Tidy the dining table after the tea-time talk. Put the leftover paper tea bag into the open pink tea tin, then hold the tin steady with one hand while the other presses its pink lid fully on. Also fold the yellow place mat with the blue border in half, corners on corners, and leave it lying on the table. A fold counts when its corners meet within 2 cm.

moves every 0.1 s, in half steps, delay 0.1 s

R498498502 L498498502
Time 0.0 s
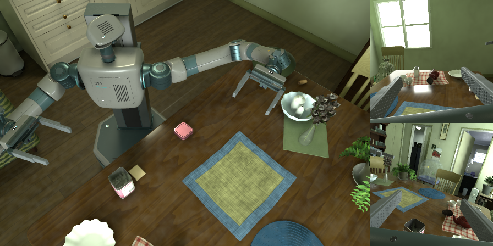C555 R391703370595507470471493405128e284768412 L559699412444507417417491555128e567737535

R498496502 L498494502
R498488502e500490500 L498486502e500488498
R498476502e500478500 L498474502e500476498
R498462502e500464500 L498462502e500464498
R496450502e502454498 L498450502e502456496
R496440502e504444496 L498440502e502448494
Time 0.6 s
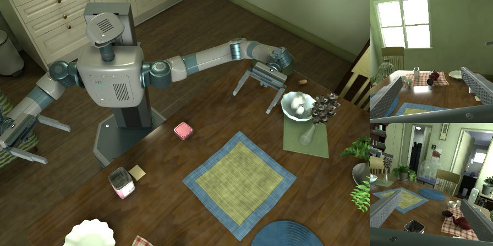C555 R391699370595507470471493405128e284764412 L559695412444507417417491555128e567734535

R498438502e502444496 L498438502e502446496
R498444502e502448498 L498442502e502448496
R498448502e500450500 L496446502e500450498
R498448502e500452500 L496448502e500450498
R498450504e500454500 L496450504e500452500
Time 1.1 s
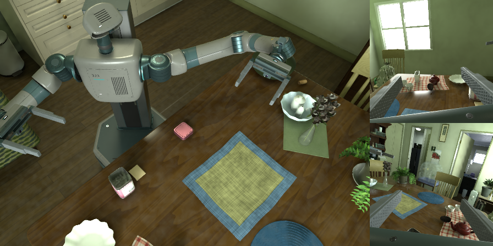C555 R391687369595507470471493405128e284752412 L559683412444507417417491555128e568722534

R498450504e502452500 L498448504e500452498
R498448504e500450500 L498446502e500450498
R498450502e500452500 L498448502e500450498
R498452502e500454500 L498452502e500452498
R496454502e502458500 L498454502e500454500
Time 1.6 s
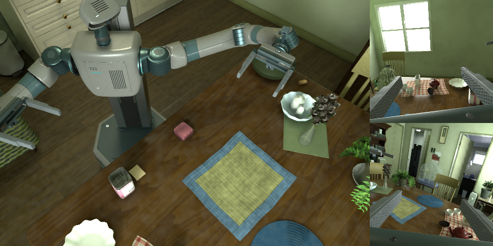C555 R391676370595507470471493405128e284741412 L559672412444507417417491555128e568711535

R496450502e502454500 L498450502e500452498
R498450502e502452500 L498448502e500450498
R498448502e500450500 L498446504e500448498
R498448502e500450500 L498448502e500450498
R498448502e500450500 L496448502e500450498
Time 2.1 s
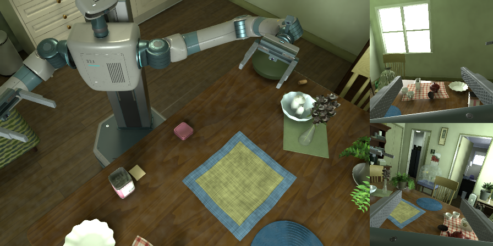C555 R391665369595507470471493405128e284730412 L559661412444507417417491555128e568700535

R498450502e500452500 L496448502e500450498
R498454504e500456500 L496452504e500454498
R496460504e500464502 L498458504e500460500
R496470504e500472504 L498470502e500466502
R498484502e502486502
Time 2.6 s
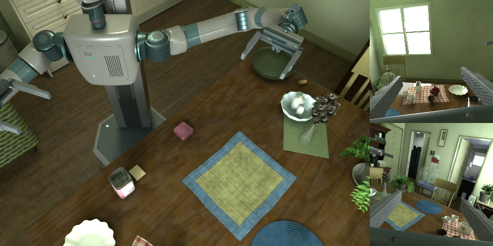C555 R391655370595507470471493405128e284720412 L559651412444507417417491555128e568690535

Re502496500
hold
hold
hold
hold
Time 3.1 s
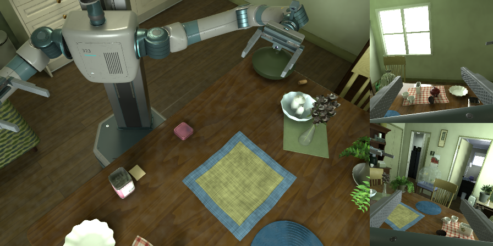C555 R391653369595507470471493405128e284718412 L559649412444507417417491555128e567687535

R518518516498494504500 L492514488502502496500
R540542530498488508500 L486534470506502492500
R564566544498482514500 L480556452510504490500
R576578550498480516497 L476564444512504488500
R580584556498478518500 L472570442514504488500
R582586560496478518500 L470574442514504486500
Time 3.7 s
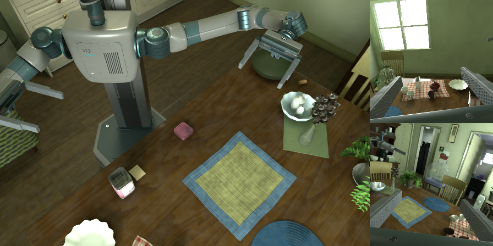C555 R401663375597514479480490403125e288721410 L557657405443514419418493556128e569686531

R580586560496476518500 L468576442514506486500
R580586558496476518497 L464576444514506486500
R580586556498476518500 L462576446514506486500
R582586558498478518500 L458578450514504484500
R580586558498478518500 L454578454516504484500
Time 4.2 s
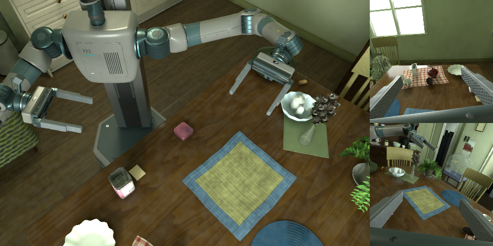C555 R420683388596527495499486401122e298727406 L550675391442529424420495559128e572685521

R578586558496478518500 L450578460516504484500
R578586556496476518500 L444576464514506486500
R578586558496476518496 L442576468514506486497
R580586556498478518500 L438576470512504486500
R578586556498478518500 L436574476512504488495
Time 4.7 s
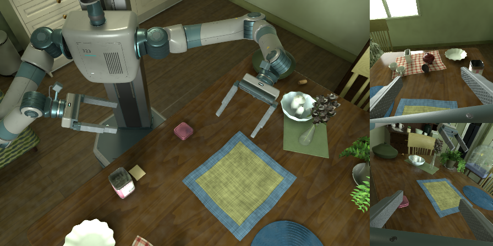C555 R438703400591540511519485403119e313732401 L539693382443544430422497562127e574684511

R578586558498478518500 L434568480510504490500
R576586556496478518500 L436562486508504492497
R578584556496478518500 L444552490506502494500
R576586556496478518496 L456540496504502496500
R576586556496478518500 L472522500
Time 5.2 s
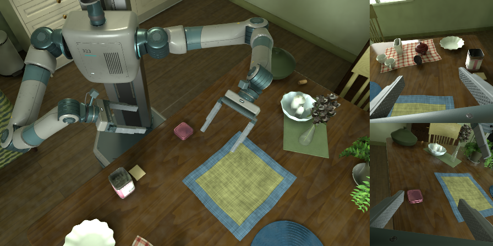C555 R456722412582552525537487408118e331735397 L525709377445553435423498564119e575685504

R576586554496478518495 L486508502502500498500
R576584554496478518500
R576584554496478518500
R576584554496478518500
R576584554496478518500
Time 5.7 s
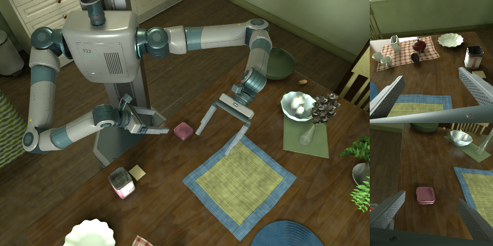C555 R474742424568563537554491416113e352738397 L522712376446555436423498564119e575685502

R574584554496478518497
R572582552496478518500
R562570544496482514500
R550554536498486512500
R528532522
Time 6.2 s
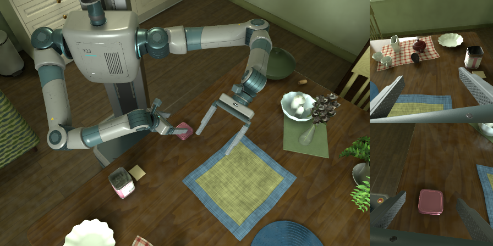C555 R491761435551573546569498427110e375738401 L522712376446555436423498564119e575685502

hold
R500502502498500500500
hold
hold
hold
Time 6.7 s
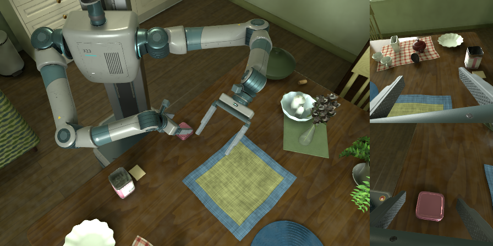C555 R495765437547574547571500430110e381738402 L522712376446555436423498564119e575685502

hold
R498496504 L496496504
R498494504
hold
hold
hold
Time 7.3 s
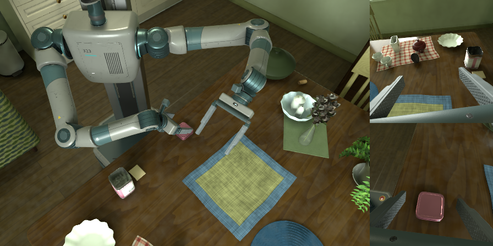C555 R495765437547574547571500430110e381738402 L522711377446555436423498564119e575685503

R502520506500500500497
R508544510500500500494
R512564512
R512570512
R510564510
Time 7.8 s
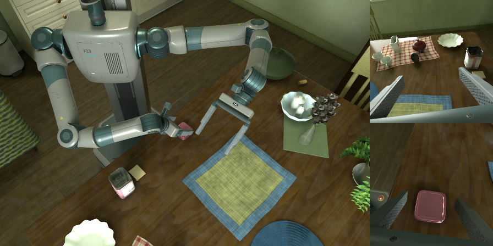C555 R497773439547574548571500430104e382741404 L522712377446555436423498564119e575685503

R506554508
R502532504
hold
hold
hold
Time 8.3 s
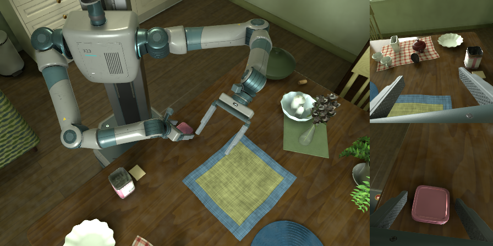C555 R498782440547574547571500430104e382746407 L522712377446555436423498564119e575685502

R498498502500500500470
hold
hold
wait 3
R490478496500504500504 L480506498502502496500
R480458486500510500500e480492488 L460516494506504492500
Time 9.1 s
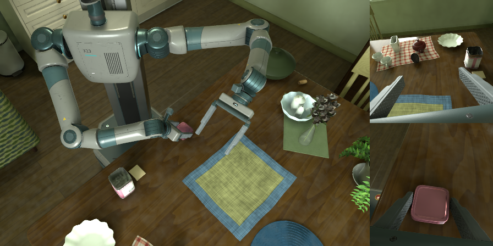C555 R498782440547574548571500430081e382746407 L522712377446555436423498564119e575685502

R456436466500522500500 L442526490510504490500
R434428450500532500500 L434532488512504488500
R420424440500538500500 L430536488512504486500
R416422436502540498500 L426540492514506486500
R414424436502540500500 L426542494514506486500
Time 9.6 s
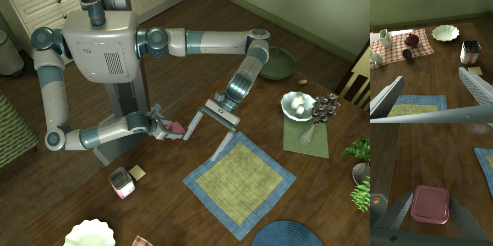C555 R486768430556575536555500416081e369743401 L509719374449564443425500566119e575690491

R412428434500542500500 L426544498514506486497
R406436434500542500500 L426544500512506486500e490530420
R402444434500542500500 L424544504510504490500
R400454436500542500500 L424546506506502492500
R404462438500544500500 L426548508504502494494
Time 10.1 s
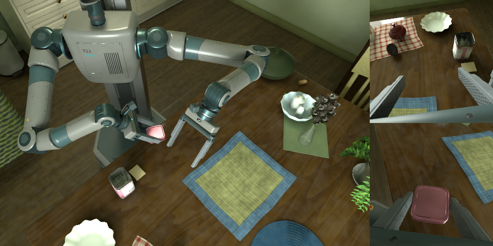C555 R466753415565574516525500403081e346737397 L492729373453574451428500569116e573697474

R404472440500544500500 L428550510504502496500
R404480440500544502500 L428548514504502498497
R400488440500544502500 L430550518
R398494442500546500500 L432550520502500498496
R394496442500546500500 L432552522
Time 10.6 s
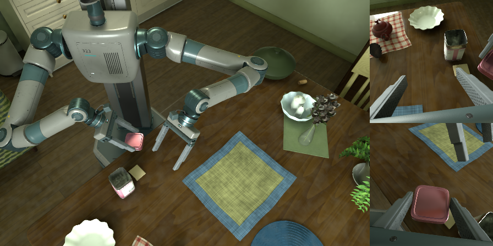C555 R444748401567574494490500400081e325735398 L477740376455576454429500570103e570704463

R394498442500546500500 L432550522502502498497
R392498440500544502500 L432552524502502498500
R394500442500544500500 L434552526502502498497
R392500442500544500500 L434552526
R392500444500546500500 L436552526502500498497
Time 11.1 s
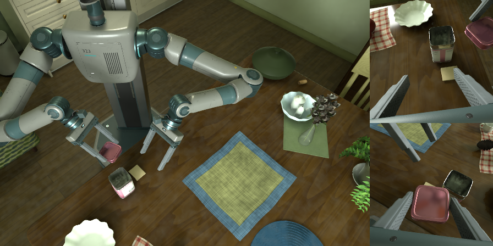C555 R420748388561574471457501410081e305735406 L462753381455577455429500571097e565712454

R390498442500546502500 L438548524e468542454
R392498444500544502500 L444544522502500498500
R406498452500538502500 L452538520
R426498462498530500500 L460530516
R456498478498518500500 L474518510
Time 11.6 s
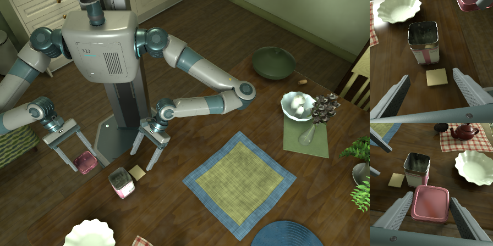C555 R397748375548574454430501428081e290734414 L450763385456579456429500571094e559721444

R480500492 L488508506
R494500500
hold
hold
L496524496500502498492
L490552490500502498486
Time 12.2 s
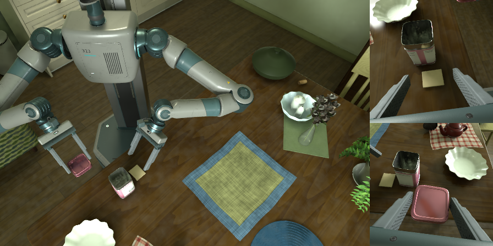C555 R393748373545574451426500433081e287734417 L448765386456579456429500571094e556724442

L486576486
L486578486
L490570490
L492554494
L496532498
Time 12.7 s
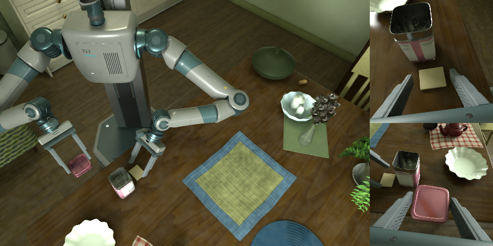C555 R393748373546574451426500432081e287734417 L445779383456579457430500571080e553733443

Le498502498
hold
hold
hold
L498504502
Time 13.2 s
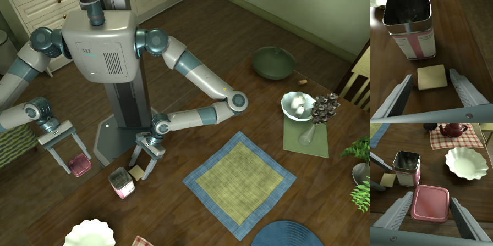C555 R393748373546574451426500432081e287734417 L445783383456579457430500571080e553734443

L498506502
L498508502
hold
hold
L500502502500500498487
L500498502
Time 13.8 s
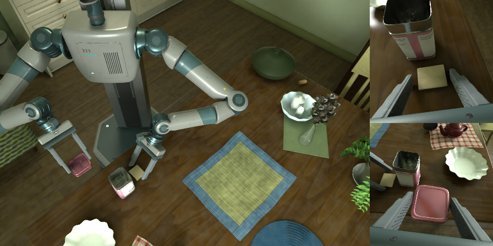C555 R393748373546574451426500432081e287734417 L445783383456579457430500571079e553734443

L500496502
hold
L498496500500500500500
hold
hold
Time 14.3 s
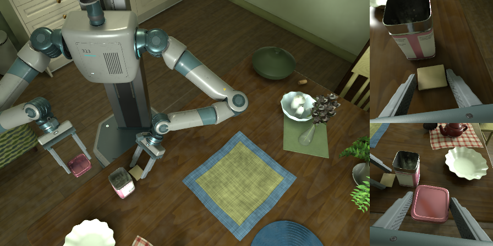C555 R393748373546574451426500432081e287734417 L445783383456579457430500571066e553734443

hold
L500498502
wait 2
L500498502500500500497
hold
L500498502500500500497
hold
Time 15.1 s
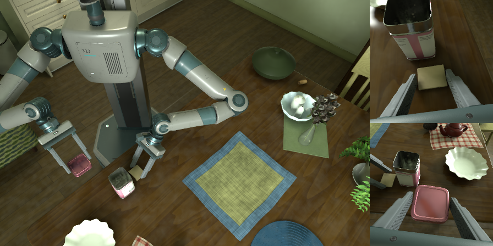C555 R393748373546574451426500432081e287734417 L445783383456579457430500571062e553734443

L498498502500500500497
hold
L498498502500500500497
hold
L500498502500500500497
hold
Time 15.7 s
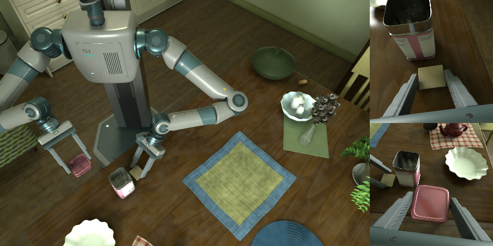C555 R393748373546574451426500432081e287734417 L445783383456579457430500571058e553734443

L500498502500500500497
hold
L498488500500500498500
L498466500500500498497
L498436500504500494500
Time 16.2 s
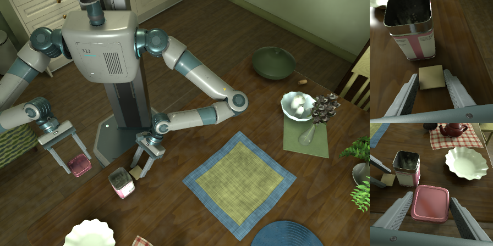C555 R393748373546574451426500432081e287734417 L445782383456579457430500571055e553734443

L498410500510500490500
L496390498514500484497e472432420
L496382498518502482500
L496380496518502480500
L494380494518502480500
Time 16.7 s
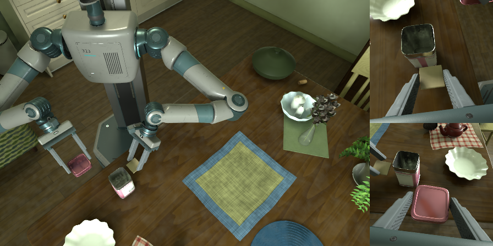C555 R393748373546574451426500432081e287734417 L444761382464586465430500572053e549723430

L490396488520502478497
L484424480524502476500
L478454470528502472500
L474476464528502470500
L470488458528502470500e402446426
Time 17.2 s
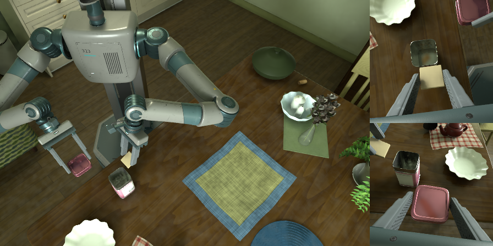C555 R393748373545574451426500432081e287734417 L442744378478595479431500573051e534707411

L464496452526502472497e400430434
Re498498502 L462500446522502476500e408424446
L462506446514500482500e418440458
L472508458508500488500
L484504476
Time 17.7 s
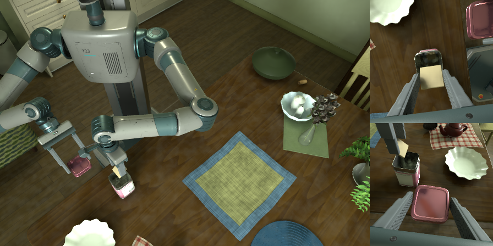C555 R393748373546574451426500432081e286734417 L433743366499600499432500573050e513692398

hold
hold
hold
hold
hold
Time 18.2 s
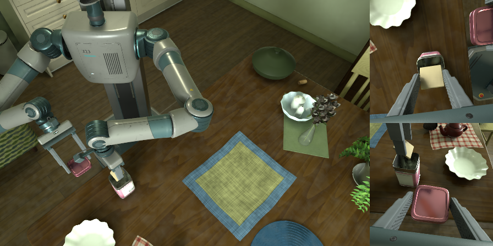C555 R393748373546574451426500432081e286734417 L432744364501600500432501574050e509691396

hold
L502498500
hold
hold
L502500502
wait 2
L502512502500500502490
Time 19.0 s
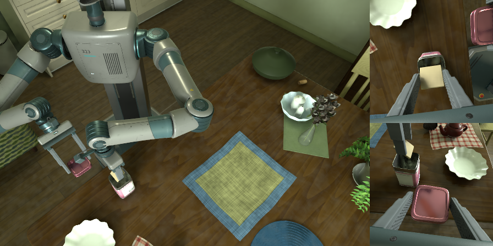C555 R393748373546574451426500432081e287734417 L432744364501600500432501574050e509691396

L504526502
L504540502
L502544502
L502544500
L500540502500502500530
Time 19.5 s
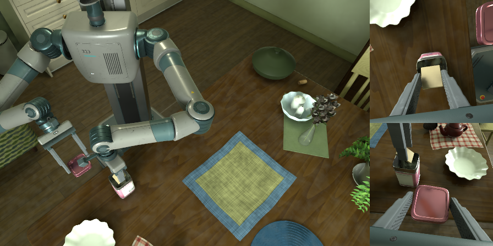C555 R393748373546574451426500432081e287734417 L433751363500600500432500574044e510695396

L500528502
hold
hold
hold
hold
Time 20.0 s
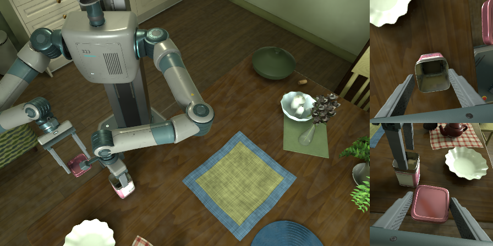C555 R393748373546574451426500432081e287734417 L433756363500600500433500574074e510698396

L502474498498500502500
L506450492494500506500
L510432476486500514500
L514432464478498524500
L516432454472498530500
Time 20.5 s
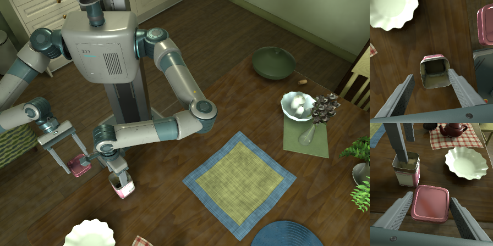C555 R393748373546574451426500432081e286734417 L434748361495600495433500574074e513695397

L518434450470500534500
L518438452468500534500
L516444456468500534500
L514454466468500534500
L514466476468500534507
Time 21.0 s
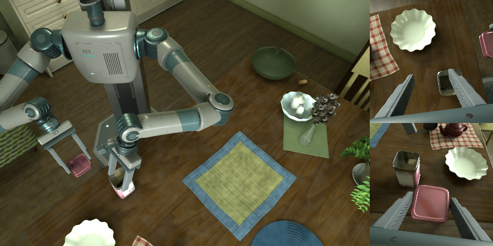C555 R393748373546574451426500432081e286734417 L437734350470591472433500574074e528696406

L518490496468500534500
L522510516468500534508
R500498502500502500500 L522540542470500534500
L520562564470500532508
L518580578472500532500e580578626
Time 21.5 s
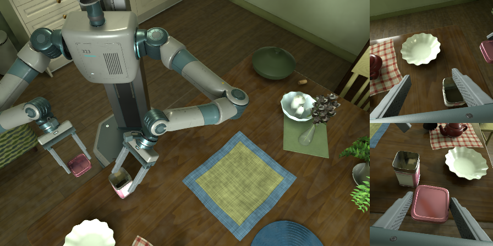C555 R393748373545574451426501433081e286734417 L441736352449572453432500574098e545707422

R500498502 L516582584472500530508e574568632
L514580580474500528500e560556624
L512574576476500526500e546550614
L508568564478502524506e532546598
L500566550480502522500e516554580
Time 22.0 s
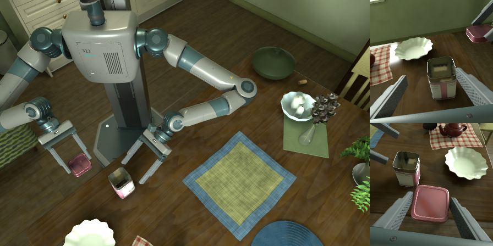C555 R394748373545574450426500433081e287734417 L445754369436548440432500573112e561722449

L492566536482502520500
L482562516488500514500
L474550498e472576512
L478530490e474552496
L488514492e484528494
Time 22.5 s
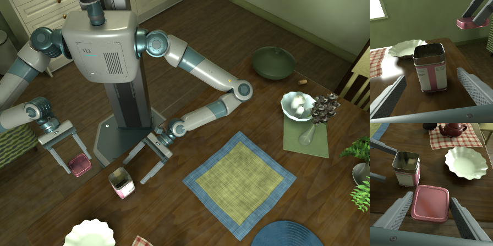C555 R394748373545574450426500433081e287734417 L443767373431534436432500574112e561736462

hold
hold
hold
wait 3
L496498502
hold
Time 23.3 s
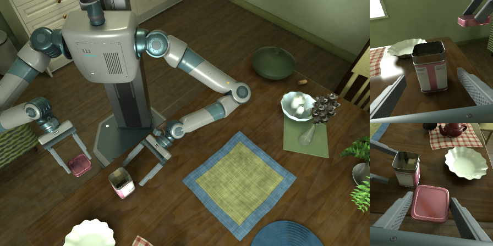C555 R394748373545574450426500433081e287734416 L442769373431534436432500573112e559740462

hold
hold
L486504488e486516486
L472510476500502498500e472534476
L460518464e458550466
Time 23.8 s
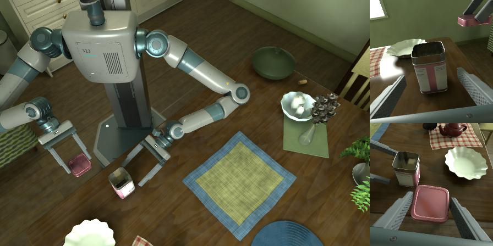C555 R394748373545574450426500433081e287734417 L440769371431534436432500574112e559741461

L456520460500502498488e452558466
L454522460e446560468
L456520462500500500480e446558472
L462516468e450554480
L470512476e456546486
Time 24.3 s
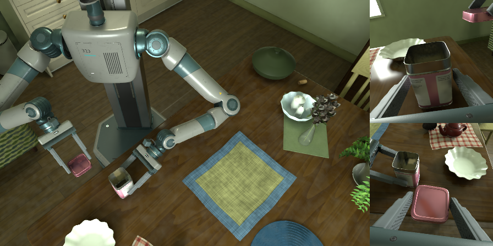C555 R393748373545574450426500433081e287734417 L431774362430535437433500574092e548753454

L482506486
hold
hold
hold
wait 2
R528498494 L498500502500500500474
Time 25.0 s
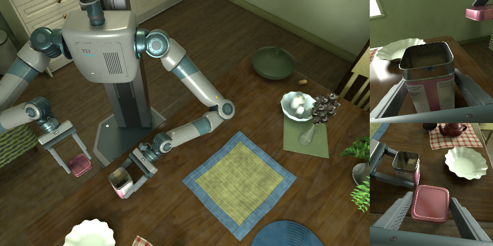C555 R393748373545574450426500433081e287734417 L428775360430535437433500574092e543759453

R560500486
R592500478
R608500472500500502500
R616500470 L502498500
R618502472
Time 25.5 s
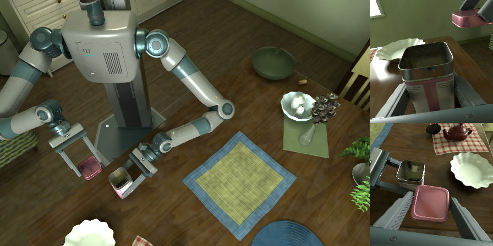C555 R407749370545574451426501433081e301736408 L427775360430535437433500574073e542759453

R610504474 L500498502500500500504
R598506476e592500470 L500498502
R574510482
R552510488
R526506496
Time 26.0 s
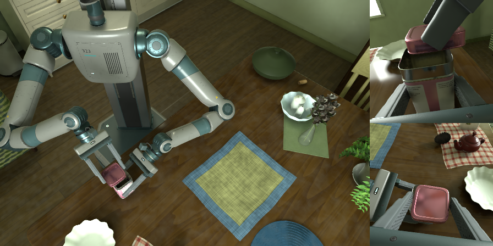C555 R430750363544575451426500433081e324736399 L428775360430535437433500574074e542759453

hold
R500498502
hold
hold
R500502502
R500506504
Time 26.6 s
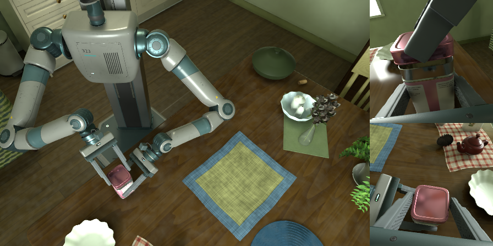C555 R434751362545575451426500433081e327737399 L428775360430535437433500574074e543758453

R500510504
R498510504
R498510502
R498510502
hold
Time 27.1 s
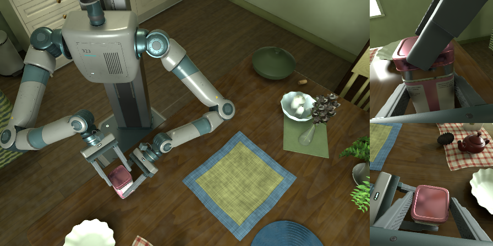C555 R434754363545575451426500433081e327738399 L428775360430535437433500574074e543758453

hold
hold
R498506502
R498512502
R498518502
R498516502
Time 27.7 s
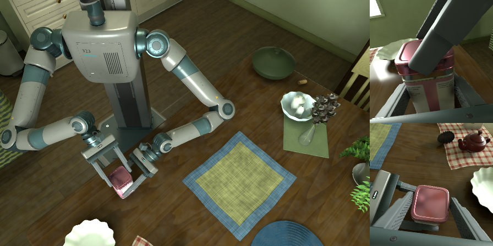C555 R434756363545575451426500433081e327740400 L428775360430535437433500574074e543758453

R498508502
R498502502500500500511
hold
hold
hold
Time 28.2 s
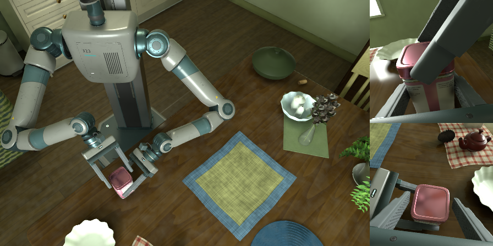C555 R434757363545574450426500433092e326741401 L428775360430535437433500574074e543758453

R498494502
R498484502
R498474502
R500470502
R500474500
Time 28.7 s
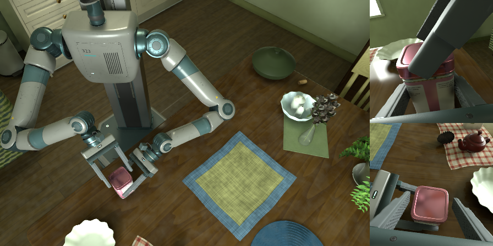C555 R434755363545574450426500433092e326740400 L428775360430535437433500574074e543758453

R500482500
hold
hold
R498498502500500500460
R498498502500500500460
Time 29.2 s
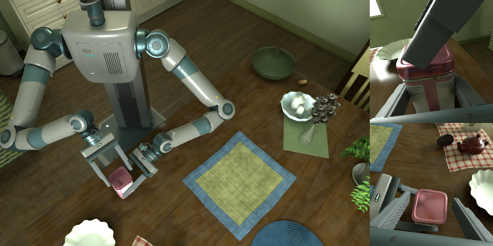C555 R434752362545574450426500433092e327738399 L428775360430535437433500574074e543758453

R498498502500500500460
R498498502500500500472
hold
hold
R498500502
R498506502
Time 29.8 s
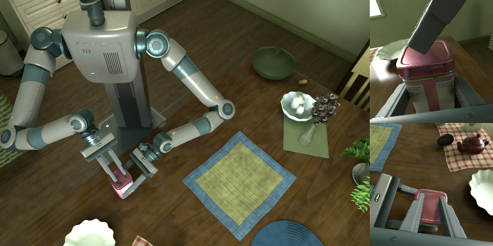C555 R434752362545574451426500433032e327738399 L428775360430535437433500574074e543759453

R498512502
R498516502
R498518502
R498524502
R498530502
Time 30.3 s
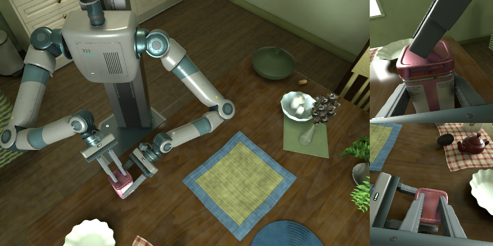C555 R434754362545574450426500433032e327739400 L428775360430535437433500574074e543758453

R498538502
R498542502
R498542500
hold
hold
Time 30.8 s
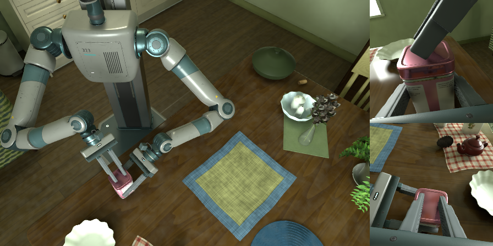C555 R434754363547572448426500433032e326740401 L428775360430535437433500574074e543758452

R498520500
R498496500 L498498502498500500530
R498476500
R498460500
R500460504
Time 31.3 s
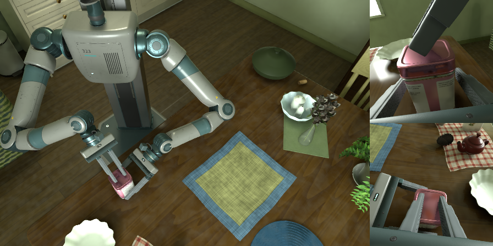C555 R434752362545574450426500433032e327739400 L428776359430535437433500574104e543759453

R498476506
hold
hold
hold
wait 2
R502490502 L518486520
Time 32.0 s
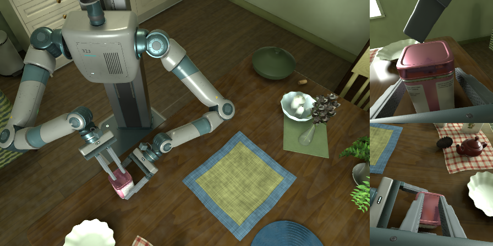C555 R434748362545574451426500433032e328736398 L428775360430534437433501574104e542759453

R506482502500498500500 L538474538
R510472504 L560460556
R514470506500496500500 L572452564500500500500
R522476506500494500500 L588450558502500498500e584404558
R532486506500492500500 L598450546504500496500e586378552
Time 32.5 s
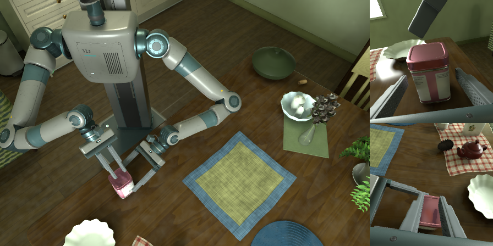C555 R436745363545575451427500432032e330733397 L437769368431534437433501574104e552752461

R544500508500488498500 L608452530506500494500e584356546
R552510510498484498500 L614454518508500494500
R556516512498484498500 L612456512508500492500
R556518512498484498503 L608458510506500492500
R554518512500484498500 L602460510506500492500
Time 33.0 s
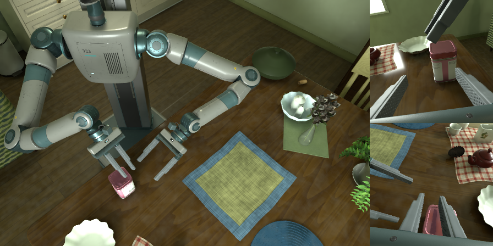C555 R446745364550574455433500425032e336733395 L461759374432540439433500574104e569721472

R548518510500486498500 L596462508506500494500
R548518510500486498500 L592464508506498494500
R550520512498486498500 L592466510506500494500
R554520512498484498500 L598466514506500494500
R560522514498482498500 L606466518508500492500
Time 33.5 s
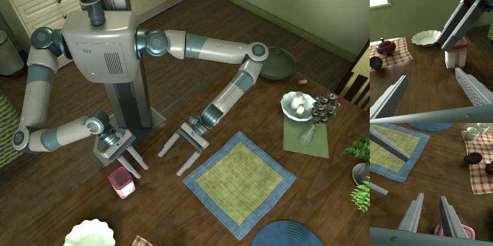C555 R458750366555574461442501418035e343735396 L484752376435547440432500574104e575700484

R564524512500482498500 L614468524508500492500
R568526514500482498500 L618476530508500492500
R570526514500482498503 L620486538508500492492
R572526514498480498500 L620496546508500490500
R572526514498480498500 L618506552510500488487
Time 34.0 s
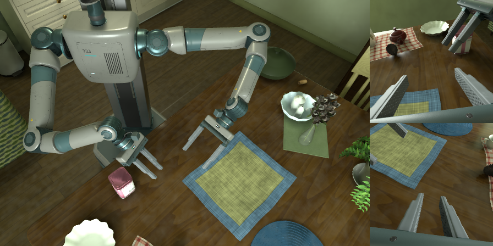C555 R473756368561573469454501411038e353737397 L510746381438554443432500573095e575685498

R570526516498480498500 L614518558510500488500e494474548
R572526516500480498500 L608528566512500488487
R572528516500480498500 L602538572512500488500
R574528514498478498500 L596548576514500486488
R574528516498478496500 L590556578512500486500
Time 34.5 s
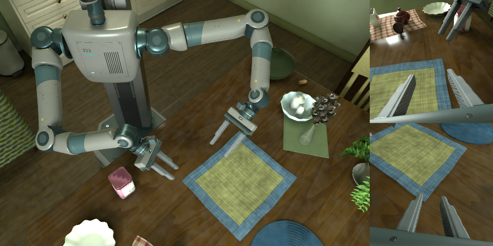C555 R490762371566573479469501405038e364737398 L535751394443563448432500573069e573678509

R574526514498478496500 L584562582512498486489
R570526516500480498500 L580566584512498488500
R566524514498482498503 L578566584512500488493
R558522512498484498500 L568560576510500490500
R550518510498486498500 L556548562508500490500
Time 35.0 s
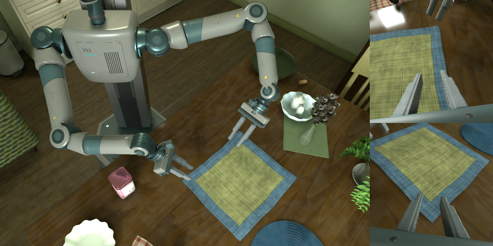C555 R506769374569571490485500401039e378737401 L555765411450573454432499573040e572674516

R534512508 L534530542
L516514522
hold
hold
hold
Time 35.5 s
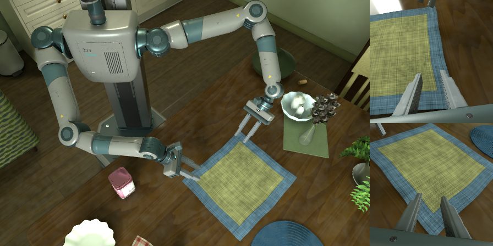C555 R513772375570571494491500400041e385736403 L563772420453576456432500573040e571674517

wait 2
R504512502 L496514494
R510530502500498500500 L492530488
R514542502 L492540484
R512542500 L494542486
R508540502500500498500 L496540490
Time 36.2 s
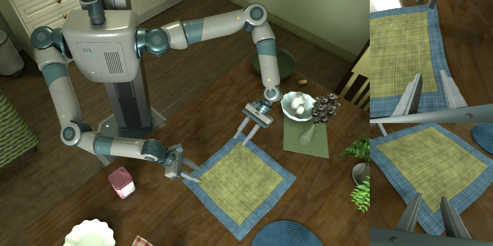C555 R515776375570571494492500400041e386738405 L562777418453577456432500573040e572676515

R502536504 L494536496500500498500
R484524514500504498500 L486524506500504498500
R466508528500508500500 L474510516500508498500
R442508548500512502497 L458506530500512500500
R424510564500516502500 L446506538502516500500
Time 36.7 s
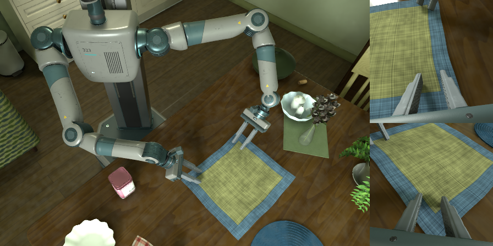C555 R514782377571570493490500401041e385742407 L560783417452577457433500574039e573679511

R412510576502518502500 L438506546502518500500
R408510580502518502500 L432506548502520500500
R406510582502520504500 L432506548500522500500
R406510582500520504500 L430506548500522500500
R408510582502520504503 L430506546502522498500
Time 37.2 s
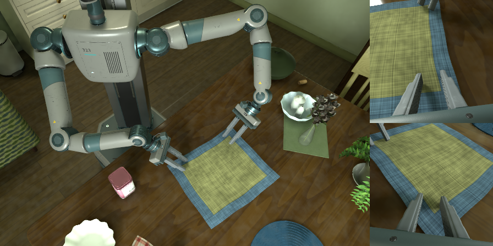C555 R497782392570569483477500403038e367754408 L548783426447576463443500582039e572676515

R408510580502520504500 L430506546502520498500
R410510578502520504497 L432506544502520500500
R414510576502518504500 L434506542500520500500
R426508566502516504500 L442506536500518500500
R442504552502512504500 L452502530500514500500
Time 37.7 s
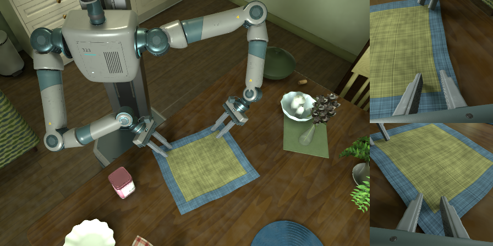C555 R478782409567569473462501407038e354766416 L534783435442577472456500590039e571673516

R464484532502508506500 L470482518502510500500
R482462510500502504507 L486460504502506500506
R502450470500492504500 L508448474
R516454436500480504511 L528452446500500498510
R528470408500472504500 L540468420
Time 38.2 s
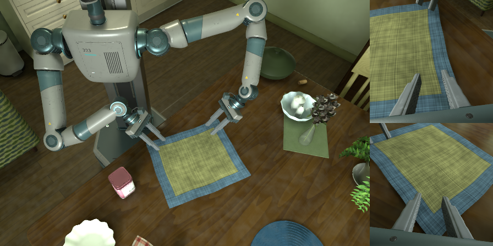C555 R471778415565570471458500409045e353766416 L529778437440577476463499593045e571671517

R532482394500468504505 L548482404500500500506
R532488390500466502500 L550488398e520564436
R532488388500466502506 L552490398498502500505
R530486388500466502500 L552490400
R530486390500466502505 L552490400498500500505
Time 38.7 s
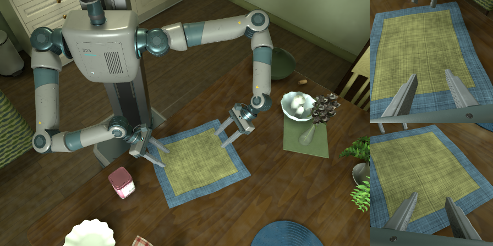C555 R478774392567573487481499402061e352750404 L539773416440577477463499593061e574680506

R530488390500466502500 L550490398
R530490390500468502505 L550490400500500498506
R528490396500470502500 L548490404
R526492402500470502503 L546492412
R524490414498474502500 L540492422498500500500
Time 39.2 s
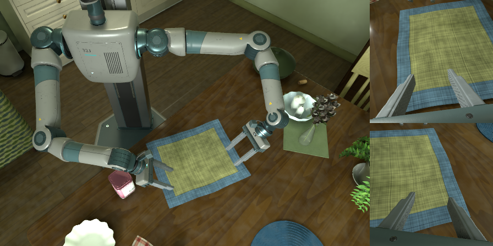C555 R485772367566575505507501400071e363735397 L551772394440577478464499593072e575694489

R520492426498478502500 L534492434
R512494452498484500500 L522494454
R504498476498492500500 L510496476500500498503
hold
hold
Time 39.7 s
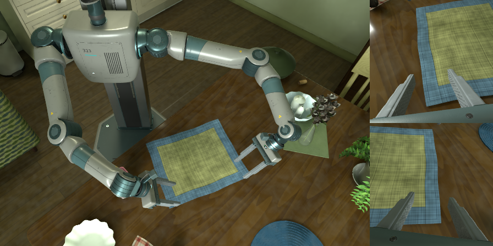C555 R490771352564575516524501403074e381723397 L558771380439576478464499593073e573703476

hold
hold
R498498502
hold
L498496502
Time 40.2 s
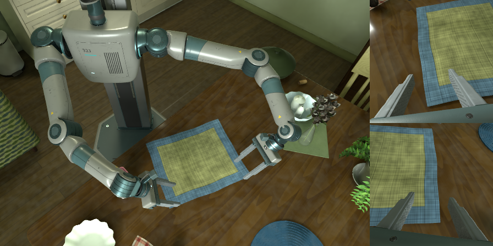C555 R490771352564575516523500403074e381723397 L558771380440577478464499593075e573703475

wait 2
R498500502500500500494 L498500502498500500493
R506514504 L494514498
R516530506500500500492 L492532496498498500493
R524546506 L488546494
R524554506498500500500 L490552494
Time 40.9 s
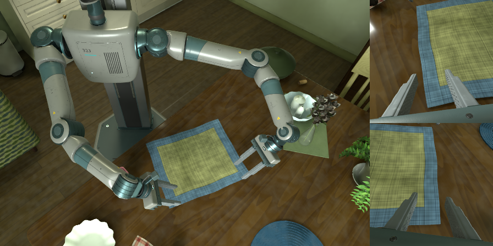C555 R491774352564575516523500403060e383724398 L557774379440577477464500593060e573704475

R516550506 L490548496
R508540504 L494538498
R500522502 L496522502
L498508502
hold
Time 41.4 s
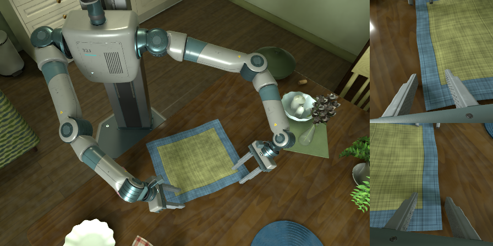C555 R495783352564575515524500403060e390726401 L556783378440576476463500593060e572707473

hold
R496506508500500502489 L496504506500500498489
R494506514500500502478 L494504512500500498477
R494504516 L494504516
R492504520498500500490 L492504518500500498490
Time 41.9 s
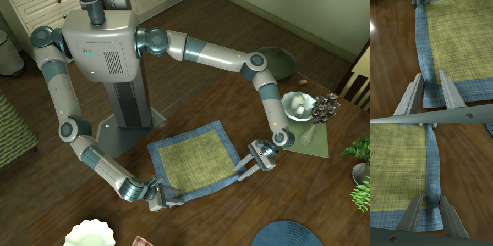C555 R494783354564575516523500403037e389727401 L556783379440576476463500593037e572707473

R492504522 L492504520
R492504520498500502490 L492504520500500500490
R492506520500500502490 L490504520500500500490
R494506518500500502492 L492504518500500500492
R492506520500500500492 L492504520500500498492
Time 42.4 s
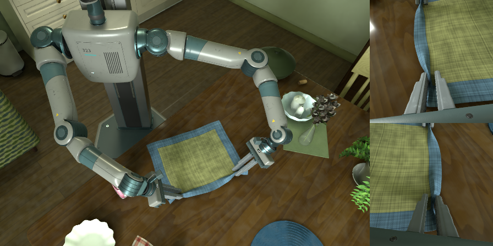C555 R494783357564575515523500403009e384730400 L554783382440576475463501593009e573705477

R492506520500498502497 L492504520500500498497
hold
hold
hold
hold
R492480516496498500497 L492478516498502498497
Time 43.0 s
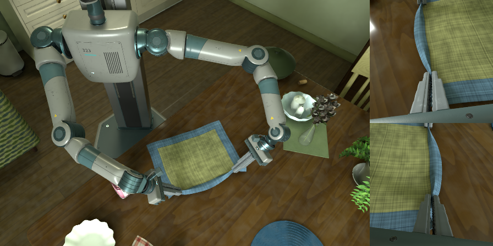C555 R493783360564575515524499403005e381732400 L554783385440576475463501593005e574703480

R486452530492496498500e464504486 L488450530494502496500
R480422550486492496500 L480420548486500494500
R472408564480490496500 L474406562480500492505
R468412578474486494500 L468412576474500490500
R466426588470484492505 L466424584472500490500e488402616
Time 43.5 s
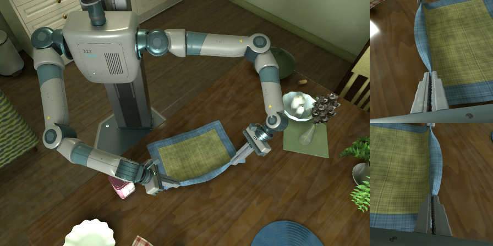C555 R491772366565576512527492404004e371732397 L551772392443577470463509592004e575692492

R462446596468482492500 L464446594468500488500
R460468604466482492500 L460464600466500488500
R458494606466482492500 L458494604466502488500
R460518606468482492500e444544514 L460516604468502488500
R460538600472482492500e452556522 L462536598472502490500
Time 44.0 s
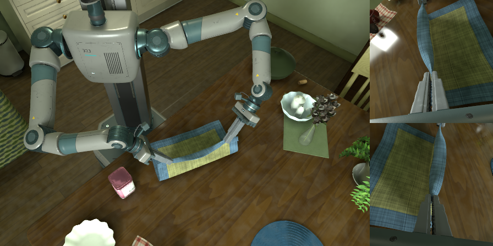C555 R482761387568573500537466414004e354732395 L543762412450572451465535587004e570672519

R464550594476484494500 L464548592476500492500
R466554586482488496500 L466554584482500494500
R470554578486492496500 L468556578488500494500
R474548566 L474548564
R480540550496498498500 L478538550496502498500
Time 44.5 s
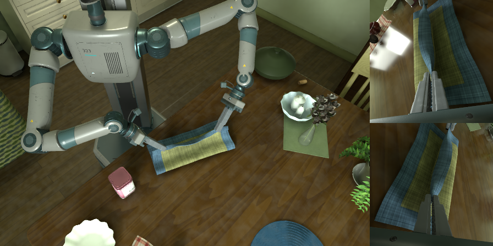C555 R475772407572570494543449425004e344745400 L536772432455565439468552579004e564677541

R488524530498498500500 L488522530
L494510514
hold
L498500502
hold
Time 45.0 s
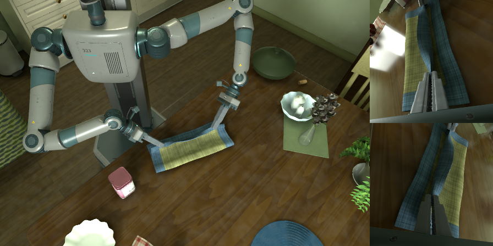C555 R472777414572569494544448427004e342750404 L533777438455564438469553578004e562680546

hold
R498498502498500500540 L498498502500500498540
hold
hold
hold
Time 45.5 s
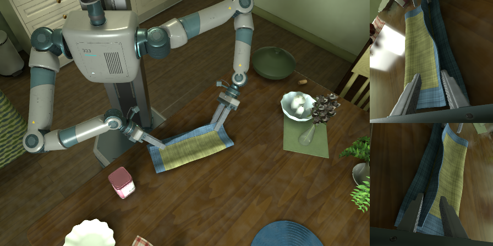C555 R472777414572569494544447427044e342750404 L533778438455565438469553579044e562680546

R498496504 L498496504
R492486518 L492484518
R486474534 L486472534
R480464544 L482464546
R478460546502500500512 L482460548500500502512
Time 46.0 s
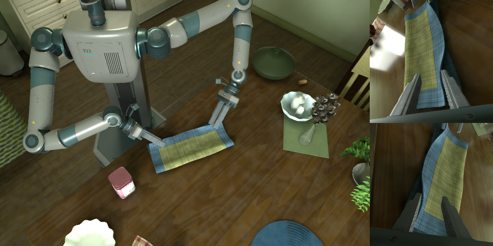C555 R471775417572569494544447427044e342750404 L532775442455565438469553579044e560678548

R474450540508500502500 L490450546506500504500
R468440530514500506527 L500438544514500506534
R460426516522500510500 L514424540524500508500
R456418506528500512511 L524418534528500512540
R458422500528500510500 L526424526528500512540
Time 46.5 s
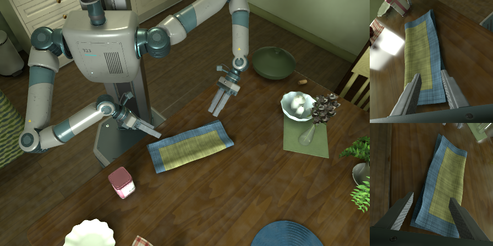C555 R465764424570571498545454424078e342745400 L531764451454568443467546582044e552665555

R466436500524500508500 L522438520522500510535
R480462502 L514460514
hold
R498494502 L500494504500500502500
hold
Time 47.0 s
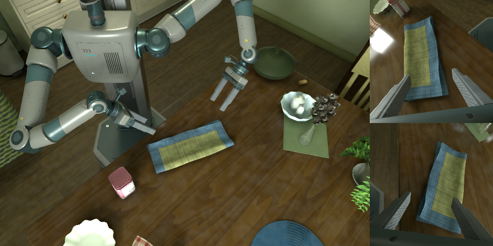C555 R459752424566575510547469418090e339735396 L536752455449573454465532588090e549653552

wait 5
R498500502
hold
hold
hold
L494520494510500502490
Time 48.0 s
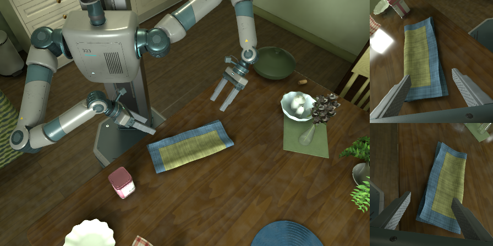C555 R459752424566575510547469418090e339735396 L536752454449572454465532588090e550654552

L488542484520500506476
R498500500 L480566476530500512500
L478578470536500514486
L476584470538500514500
L476582472536502512493
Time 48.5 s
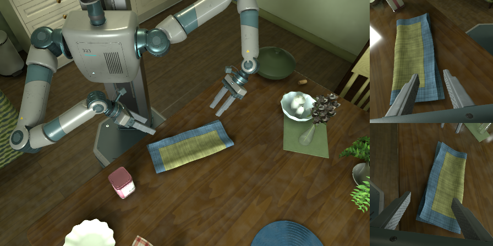C555 R459752424566575509547469418090e339735396 L533762451444575465463515592052e559655537

L478574478530502510500
L482564484522500508500
L488552490
L492540496
L496524498
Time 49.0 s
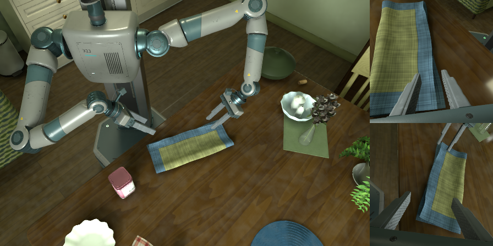C555 R459752424566575509547469418090e339735396 L529779445438576482464492593045e569665516

L498510500
hold
hold
hold
L500502498502500500490
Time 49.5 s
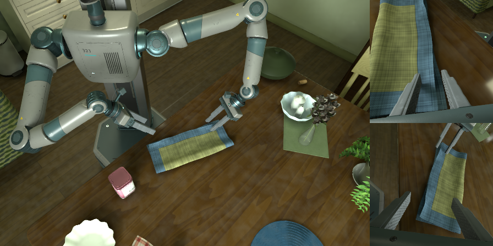C555 R459752424566575509547469418090e339735396 L529782445438576482464492593045e570667514

L502502492502500500482
L502502490506500502500
L502502490506500502495
L502502490508500502500
L502500492510500502494
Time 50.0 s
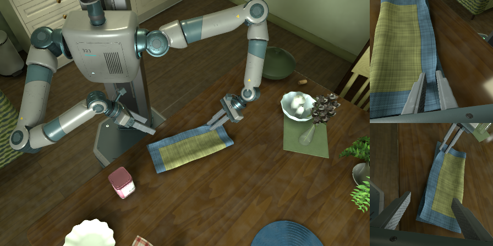C555 R459752424566575509547469418090e339735396 L529782443437576485464489593022e571668512

L504500490510500502500
L504502492510500504500
L502502494506500502497
hold
hold
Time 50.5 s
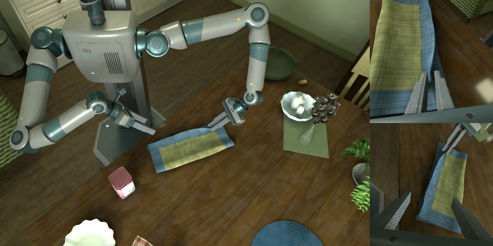C555 R459752424566575509547469418090e339735396 L530782442435575490464482592015e572671509

hold
hold
L498498502500500500500
hold
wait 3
L500500498500500500495
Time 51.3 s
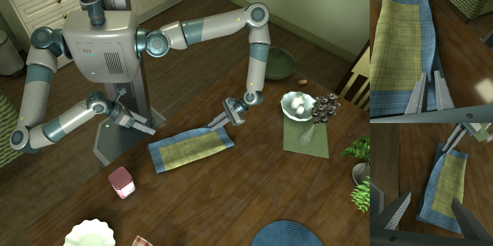C555 R459752424566575509547469418090e339735396 L530782442435575490464481592015e572670509

L500502494500500500493
L502504492502500500500
L502504492504500500500
L502504494
L500504496502500500496
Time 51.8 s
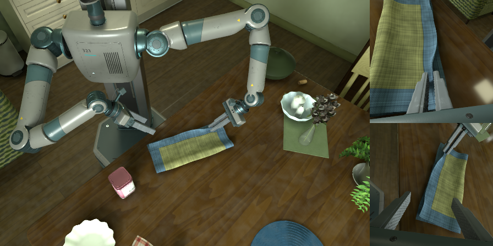C555 R459752424566575509547469418090e339735396 L530782441434575491464480591011e572672508

hold
hold
L500494500498500498505
L498484502
L496478508
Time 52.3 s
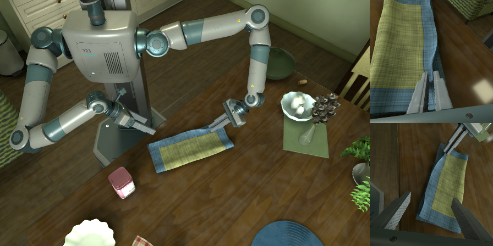C555 R459752424566575509547469418090e339735396 L531781440434575492464479591011e572672507

L492476518500500500505
L490480522500500500505
L490486524500500500505
L492494516500500500505
hold
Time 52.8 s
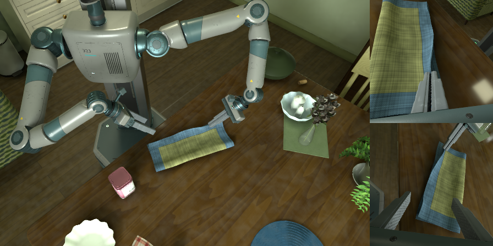C555 R459752424566575509547469418090e339735396 L529778444435575491464479591003e571668510

L498498504
hold
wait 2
L498506504492500498490
L498512506486502494500
L498516508482500492500
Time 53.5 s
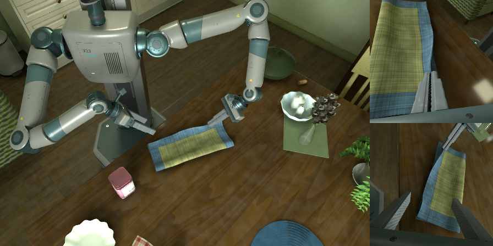C555 R459752424566575510547469418090e339735396 L529778444435575490464482592002e571667511

L496514508484500492518
L498508506488500496500
hold
hold
hold
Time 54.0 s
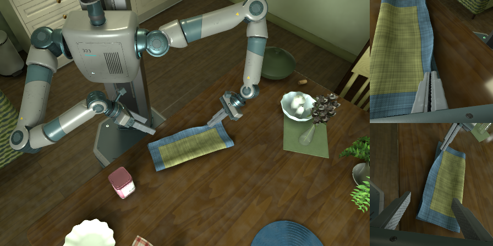C555 R459752424566575509547469418090e339735396 L529781445438576483464491593010e570666515

hold
L496498504500500500516
L492496516
L486496532500500500508
L482496542
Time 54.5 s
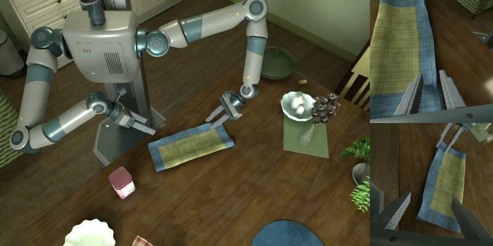C555 R459752424566575510547469418090e339735396 L528781447437576483464491593045e570666515

L480496544500500500504
L482496542
L484492538
L488476530
L494456520500500500512
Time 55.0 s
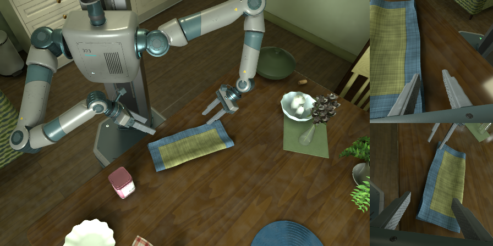C555 R459752424566575510547469418090e339735396 L525780455438576483464491593048e568662520

L506432510498500498500
L520418504494500498523
L538408496492500496500
L550410490490500496511
L550420488490500496500
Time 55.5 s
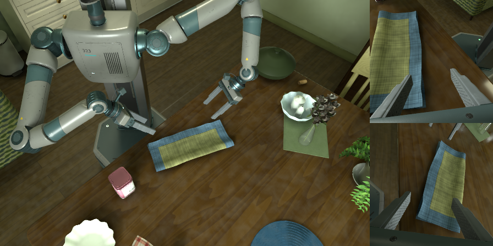C555 R459752424566575510547469418090e339735396 L529764457439577480464495593095e561652528

L542438490492500498500
L524462494494500500500
L510482496
L500494500
hold
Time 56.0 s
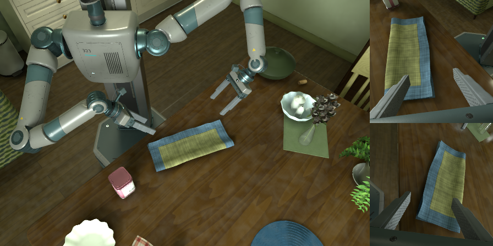C555 R459752424566575510547469418090e339735396 L536754455440577477464500593095e557649534

hold
hold
hold
hold
hold
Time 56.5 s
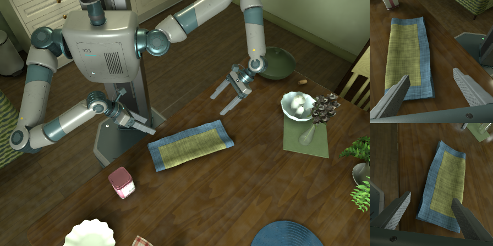C555 R459752424566575510547469418090e339735396 L536754455440576476464500593095e557649534

hold
hold
hold
hold
hold
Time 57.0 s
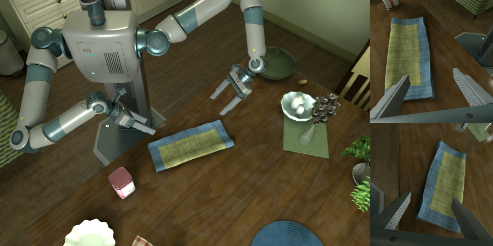C555 R459752424566575510547469418090e339735396 L536754455440576476464500593095e557649534

done
